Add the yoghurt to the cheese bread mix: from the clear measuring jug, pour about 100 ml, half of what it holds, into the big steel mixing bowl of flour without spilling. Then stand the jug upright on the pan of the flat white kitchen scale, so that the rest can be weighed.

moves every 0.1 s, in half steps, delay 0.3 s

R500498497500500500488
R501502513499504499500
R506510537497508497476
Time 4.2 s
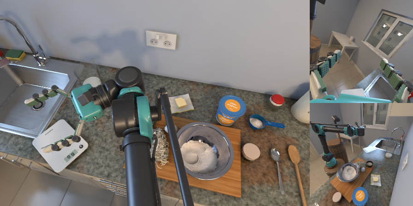C556 R426605304411507454454470584116

R510522564497512494500
R515532588496516493474
R519542603493518493500
R522550609493520493484
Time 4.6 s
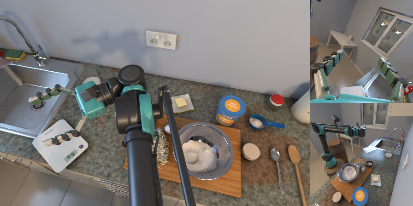C556 R427608313409508459458473587094

R522556609494520492500
R523558607494520492482
R523560607494520494500
R525562606494520494482
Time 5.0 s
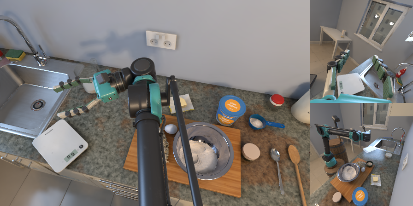C556 R431620337405512471469480593068

R525566606496520493500
R523568605496520493481
R525568603494520494500
R523568602494520494491
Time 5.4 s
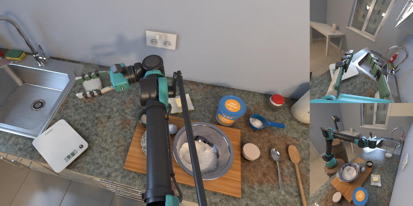C556 R436632359403514483481485597046

R520570602494520494500
R517572602496520496500
R517572602496522496500
R517572602494524494500
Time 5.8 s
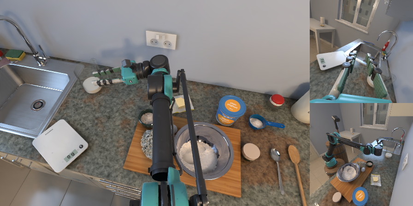C556 R441651385402518498496490599030

R513574600494524494500
R506574599493526496500
R496570595494530497500
R488564586494532497500
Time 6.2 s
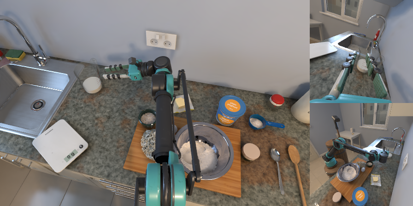C556 R445665406403521511510494599030

R481548565494530497500
R476528541496526496500
R480510520497518497500
R490500504
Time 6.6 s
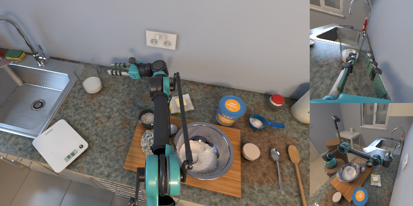C556 R443682428408524532532499595030

hold
hold
hold
hold
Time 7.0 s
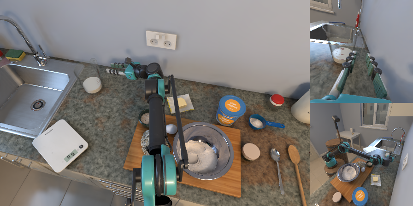C556 R441684431411526538540500592030

hold
R499492496
hold
R499494496
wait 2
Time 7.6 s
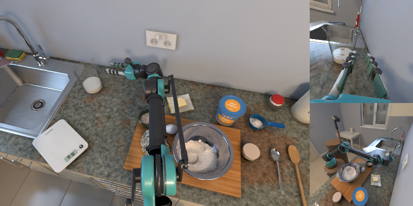C556 R441684430411526538540500592030

R487500510501502501497
R472504523503502506500
R458506528504502507500
R449508529503504506500
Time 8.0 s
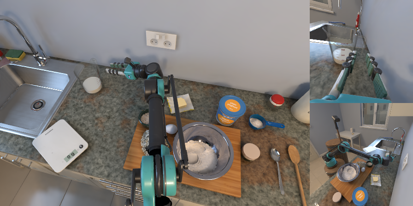C556 R440684430411526539540500592030

R448508527501504504500
R452506523
R456506519
R459506516
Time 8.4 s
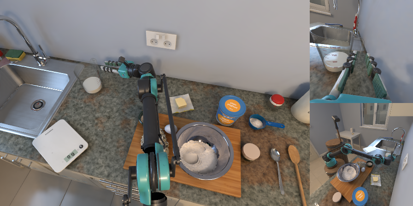C556 R429687438411521541542500591027

R466504514
R469502511
R475502509
R480500506
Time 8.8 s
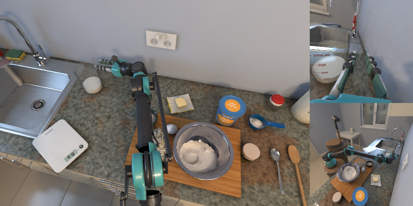C556 R421688442411521541542500591027

hold
R499496499
R500496497500500500473
hold
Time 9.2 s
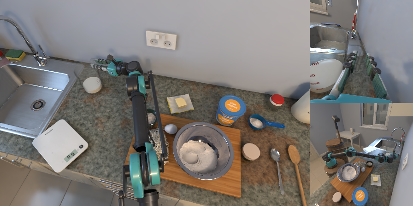C556 R416690444411521541542500591027

hold
hold
hold
hold
hold
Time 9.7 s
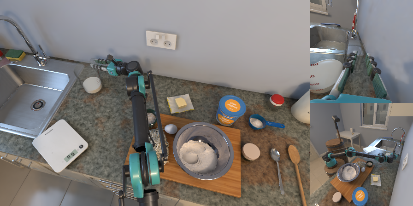C556 R416690444411521541542500591022

hold
R499498499
hold
hold
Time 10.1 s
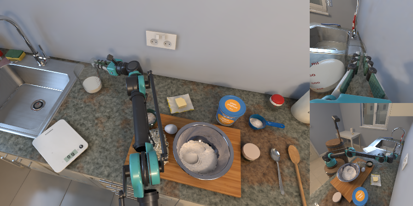C556 R416689444411521541542501591010

R499478499
R500456497
R506434491
R517418486499502501500
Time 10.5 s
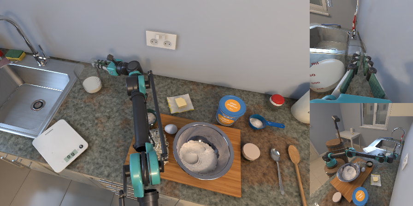C556 R416688445411521541542501591009

R537410477499506501500
R555412467500508503500
R568424457499510501500
R572438456497510503500
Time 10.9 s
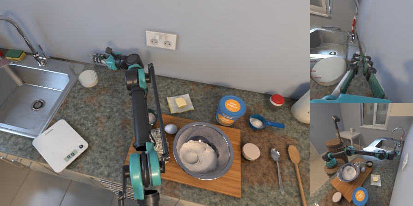C556 R420672442412521543544499590009

R562454460499508501500
R551466469499508501500
R527480481
R510492493
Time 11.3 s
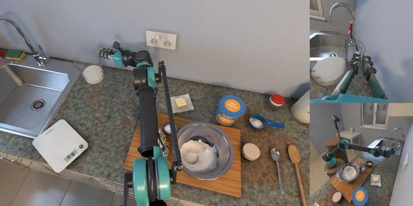C556 R435659434416521549550499586009

hold
hold
R520482486496502499500
R542472472494504497500
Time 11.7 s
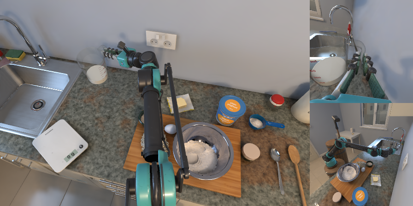C556 R439658432417520551552500585009

R568472457496508496500
R585478446497510497500
R597480439496510499500
R602482437496512499500
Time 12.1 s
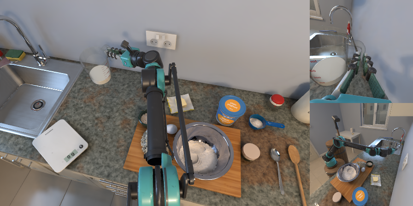C556 R445655428418523553554500584009

R603484436497512497500
R603482436501512496500
R602478434506512494500
R600474433508510491500
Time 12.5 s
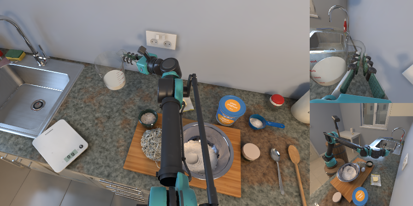C556 R470651413425526561563499578009

R599470434511510489500
R597468433513512487500
R594468433517512486500
R593468432518512484500
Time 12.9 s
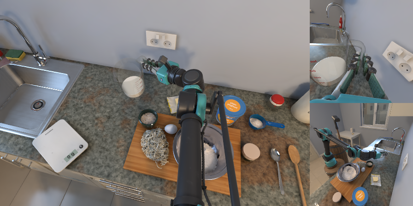C556 R490647401431526568568490573009

R590468432518510482500
R589468430518510479500
R586470430520512477500
R583472430521512476500
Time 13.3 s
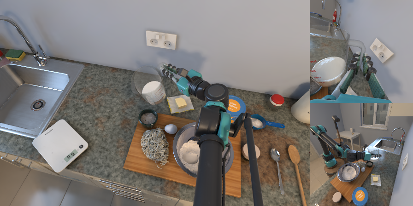C556 R514641384442524578572469563009

R580474427521510476500
R577478427521510473500
R576482429522512472500
R573484429522512472500
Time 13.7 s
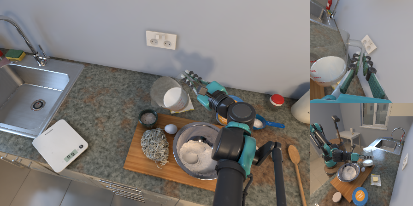C556 R533635369453521586568447550009

R570490429521510470500
R568494429520510469500
R566498430520512466500
R562502432520512466500
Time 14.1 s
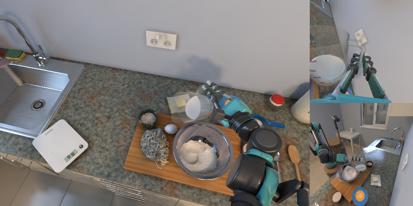C556 R550633353465515593557425534009

R553506438518510467500
R546508445515508470500
R537506457513506476500
R525504472510504484500
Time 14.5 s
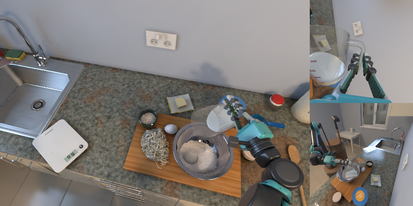C556 R562634339475509596540410519009

R513500487506502491500
hold
hold
R499496499
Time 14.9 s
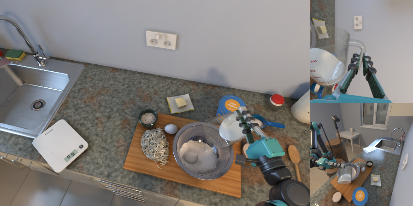C556 R569636331481504598525404509009

R499496499501500499500
hold
hold
hold
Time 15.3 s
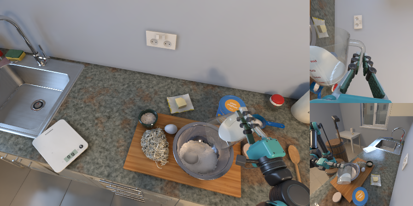C556 R570636331481504598525404509009

hold
hold
R499496499501500499500
hold
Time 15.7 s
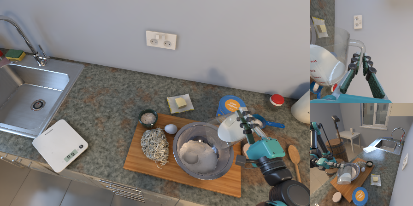C556 R570636331481504598525403509009

hold
hold
hold
hold
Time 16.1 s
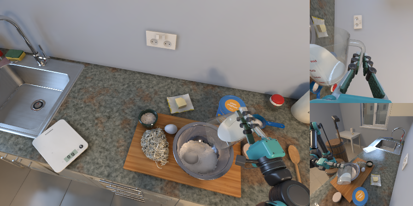C556 R569636331481504598524403508009

hold
hold
R491498494503500494500
R482498490507500487500
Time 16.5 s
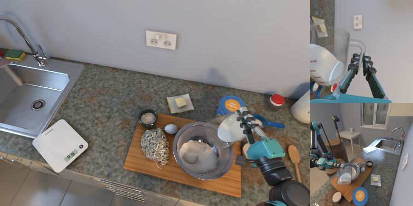C556 R569636331481504598524403508009

R474494486510500482500
R470490485510500479500
R466488483510500479500
R465486482511498477500
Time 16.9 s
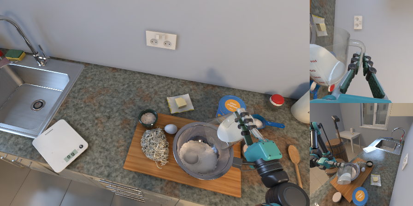C556 R567636330481501598518402505009

R465486482511498477500
R466488483513500479500
R466490483513500479500
R466490483511498477500
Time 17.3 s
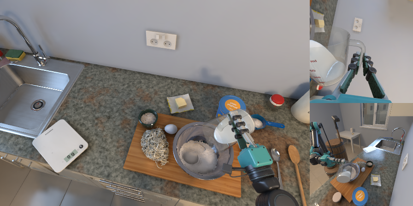C556 R559634326480496598499400496009

R470492485508498480500
R477494489508500486500
R487496493506500491500
hold
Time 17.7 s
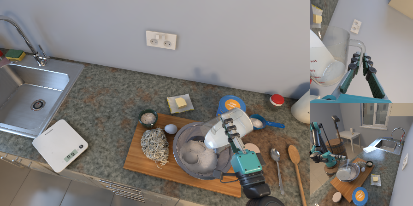C556 R552633322479492597483402488009

hold
hold
hold
hold
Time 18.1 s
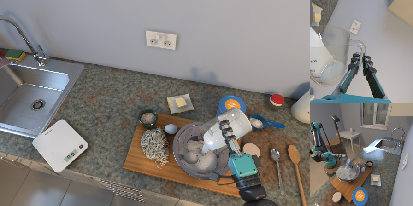C556 R551633322479490597480403486009

hold
hold
hold
hold
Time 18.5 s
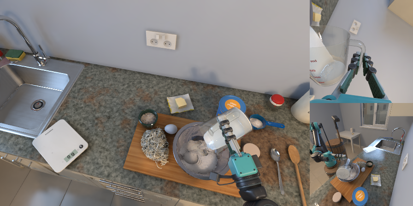C556 R551633322479490597480403486009

hold
hold
hold
hold
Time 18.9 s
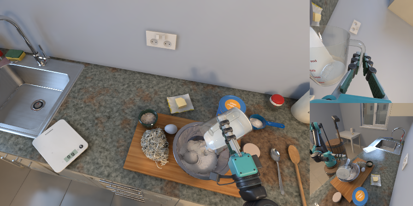C556 R551633322479490597480403486009

hold
hold
hold
hold
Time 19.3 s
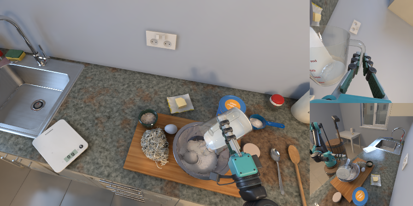C556 R551633322479490597480403486009

hold
hold
hold
hold
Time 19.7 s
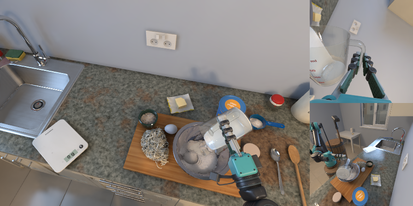C556 R551633322479490597480403486009

hold
hold
hold
hold
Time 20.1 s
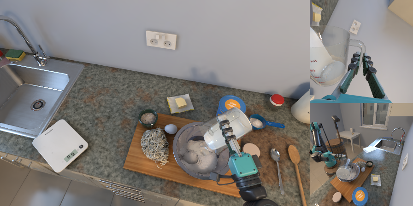C556 R551633322479490597480403486009

hold
hold
hold
hold
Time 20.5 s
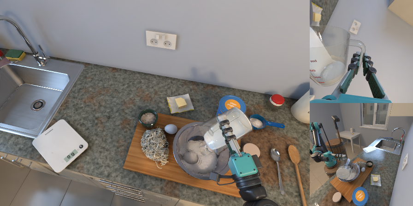C556 R551633322479490597480403486009

hold
hold
hold
hold
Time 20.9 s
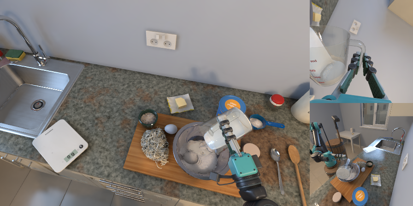C556 R551633322479490597480403486009

hold
R500498500
R507498504499500504500
R516498507494500511500
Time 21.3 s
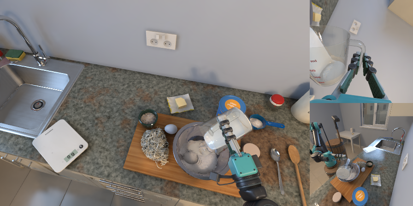C556 R551633322479490597480403486009

R524500510492500514500
R530502513490500518500
R531502517490502521500
R530504515492502520500
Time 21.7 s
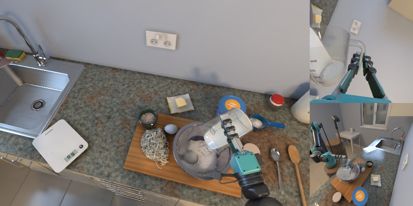C556 R554633323480493598487401490009

R526504511493500516500
R518502507494500511500
R508500503
R501498501499502501500
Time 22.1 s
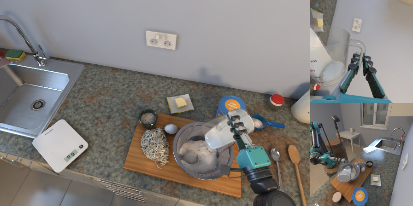C556 R561635327480497598503400497009

hold
R499496499500500500500
R499496499
hold
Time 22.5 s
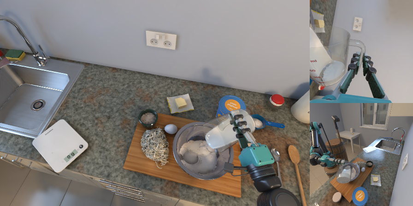C556 R562635327481498598506400499009

hold
hold
hold
hold
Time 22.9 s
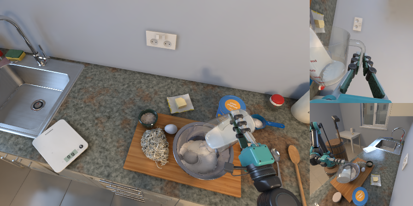C556 R562635327481498598506400499009

hold
hold
hold
R497498500
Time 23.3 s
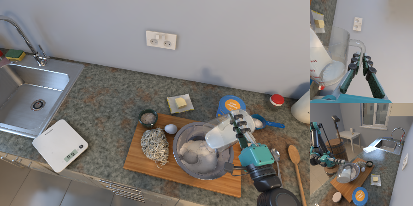C556 R562635327481498598506400499009

hold
hold
hold
R510500504497500506500
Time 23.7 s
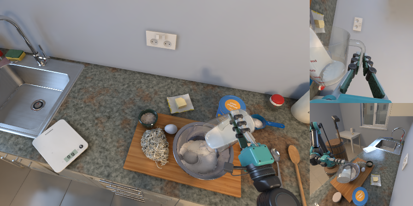C556 R562635327481498598506400499009

R520504508494500514500
R528504514490498521500
R534500517486500526500
R540494520485500530500
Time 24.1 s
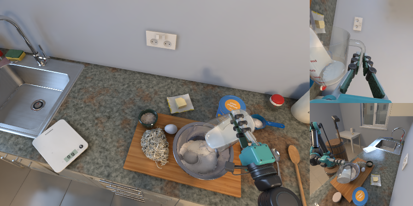C556 R564636328481499598509400501009

R541490518486502531500
R538490518485502533500
R535490518485500533500
R534494517485500533500
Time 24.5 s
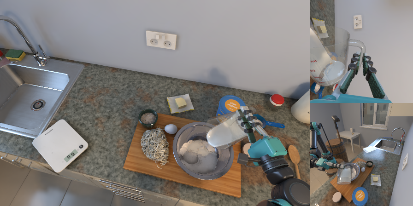C556 R572636332480506598530405512009

R533496515485502533500
R530500513483502534500
R526504511483500534500
R520508508486500531500
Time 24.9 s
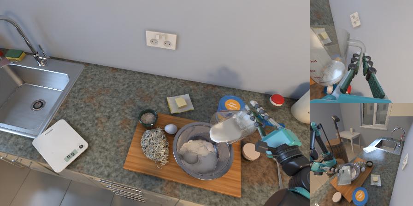C556 R581635337478514597556421524009

R513510507487500527500
R510508504490500521500
R506506503492500517500
R503502500
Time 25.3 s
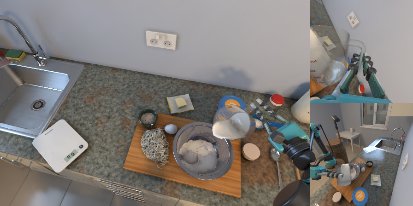C556 R586637339474519595573440533009

hold
R499496499499500501500
hold
hold
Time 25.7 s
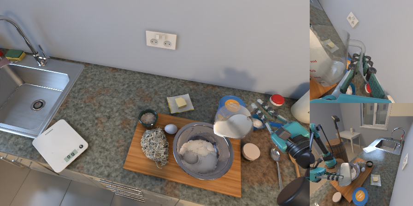C556 R587639340472521594577446535009

hold
hold
hold
hold
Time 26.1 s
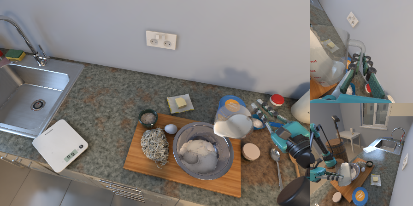C556 R587639340472521594577447535009

hold
hold
hold
hold
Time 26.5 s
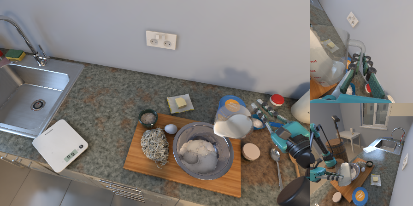C556 R587639340472521594577447535009

hold
hold
hold
hold
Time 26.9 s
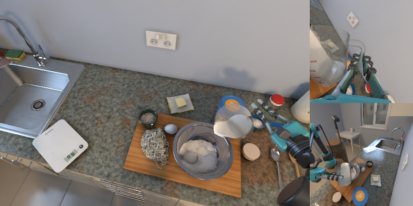C556 R587639340472521594577447535009

hold
hold
hold
hold
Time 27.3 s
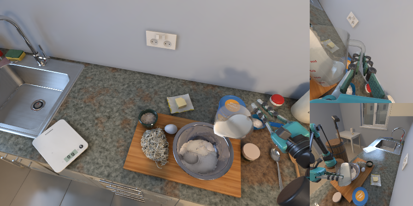C556 R587639340472521594577447535009

hold
hold
hold
hold
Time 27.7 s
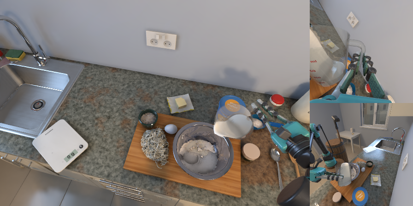C556 R587639340472521594577447535009

hold
hold
hold
hold
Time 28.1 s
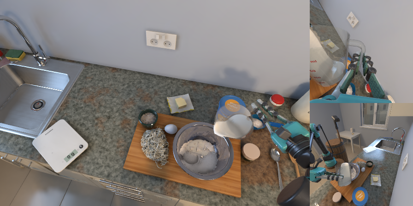C556 R587639340472521594577447535009

hold
hold
R473500502499498507500
R446504506494494511500
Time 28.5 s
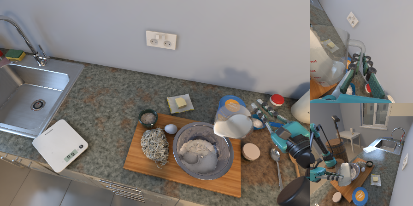C556 R587639340472521594577447535009

R417508510490492516500
R397512513489488520500
R384514515489488523500
R378514515487486521500
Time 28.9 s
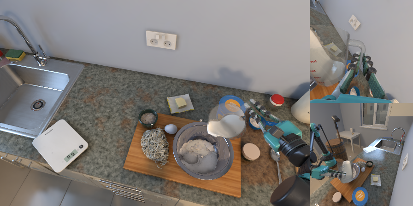C556 R576640342467522592579454540009

R374516513486486520500
R374516513487486518500
R374516513487486518500
R376516512487486518500
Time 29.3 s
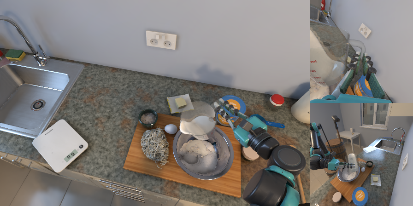C556 R550644345455524586581471551009

R374516511487486516500
R373514512489486514500
R373514512490486513500
R373514509489486511500
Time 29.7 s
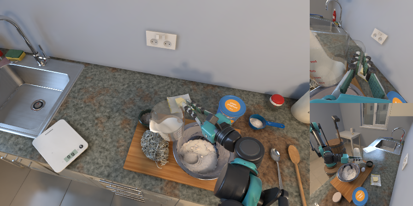C556 R522649348444526579578486560009

R373512509489488511500
R373510509490486510500
R373508509492486509500
R371506511493486507500
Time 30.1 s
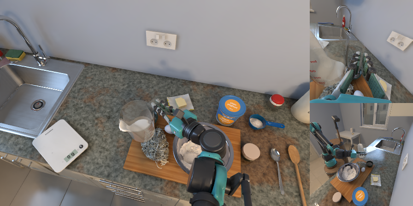C556 R493653351435526571573497568009

R370506509494486506500
R371506508496488504500
R373508506497488503500
R373510506499486501500
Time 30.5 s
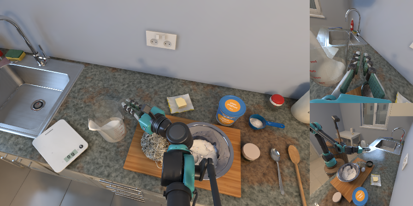C556 R465655353427527563566504575009

R374516508499486501500
R376522506499486501500
R376528506500488500500
R378536506500488500500
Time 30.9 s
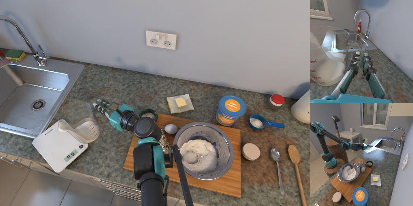C556 R436659355421527556559505581009

R385544505499488501500
R397550505499490501500
R418554503499492501500
R442556502499494501500
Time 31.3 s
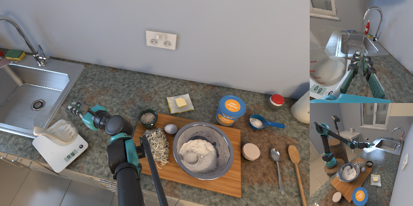C556 R409668357417526549552504585009

R469550500
R490540499
R500530497497498500500
R501520499
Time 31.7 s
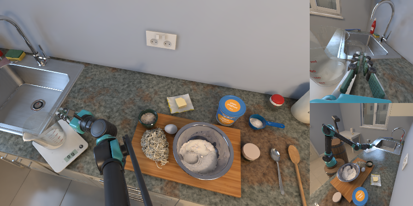C556 R396679358415526546548504588009

R501508499
hold
hold
R500500497501500499518
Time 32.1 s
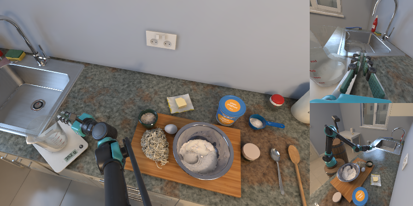C556 R395685358414526545547506588009

hold
hold
hold
hold
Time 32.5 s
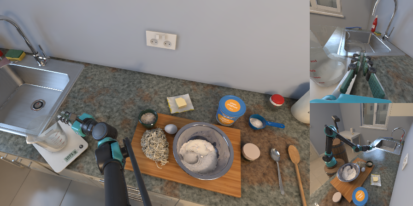C556 R396685358415526545548506588009

hold
hold
hold
hold
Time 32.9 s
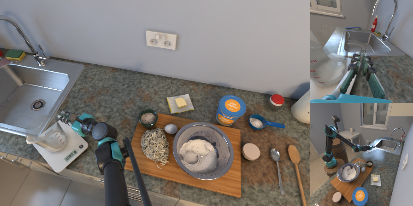C556 R396685358415526545548506588009

hold
R507494493
R523490486
R544484476
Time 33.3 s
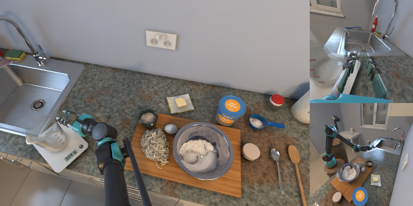C556 R395686358415526545548505588027

R563476464
R578468456500500500533
R586462453
R585456454
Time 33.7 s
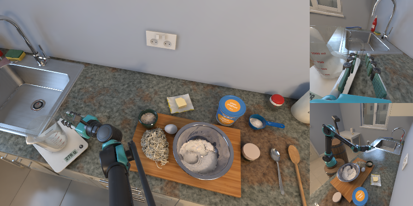C556 R405683353415526545548505588027

R579450457
R566450461
R548456471
R528468483
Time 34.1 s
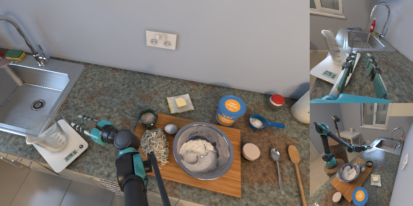C556 R423674343415526545548505588040

R511484491
hold
hold
hold
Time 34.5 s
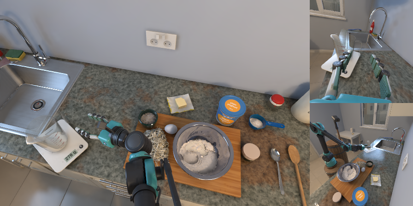C556 R431667339415527545548505588060

hold
hold
hold
hold
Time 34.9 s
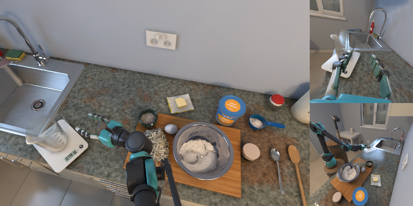C556 R431667339415526545548505588060

hold
hold
hold
hold
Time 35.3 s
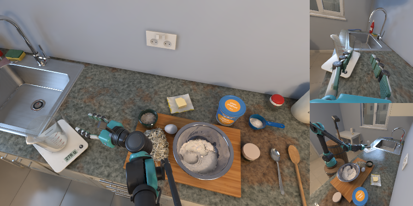C556 R431667339415526545548505588060

hold
hold
hold
hold
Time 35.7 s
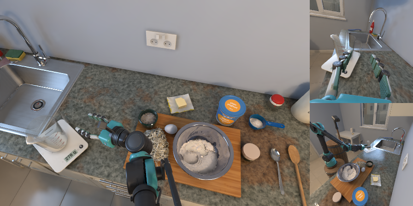C556 R431667339415526545548505588060

hold
hold
hold
hold
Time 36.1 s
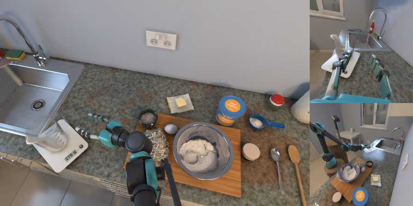C556 R431667339415526545548505588060

done
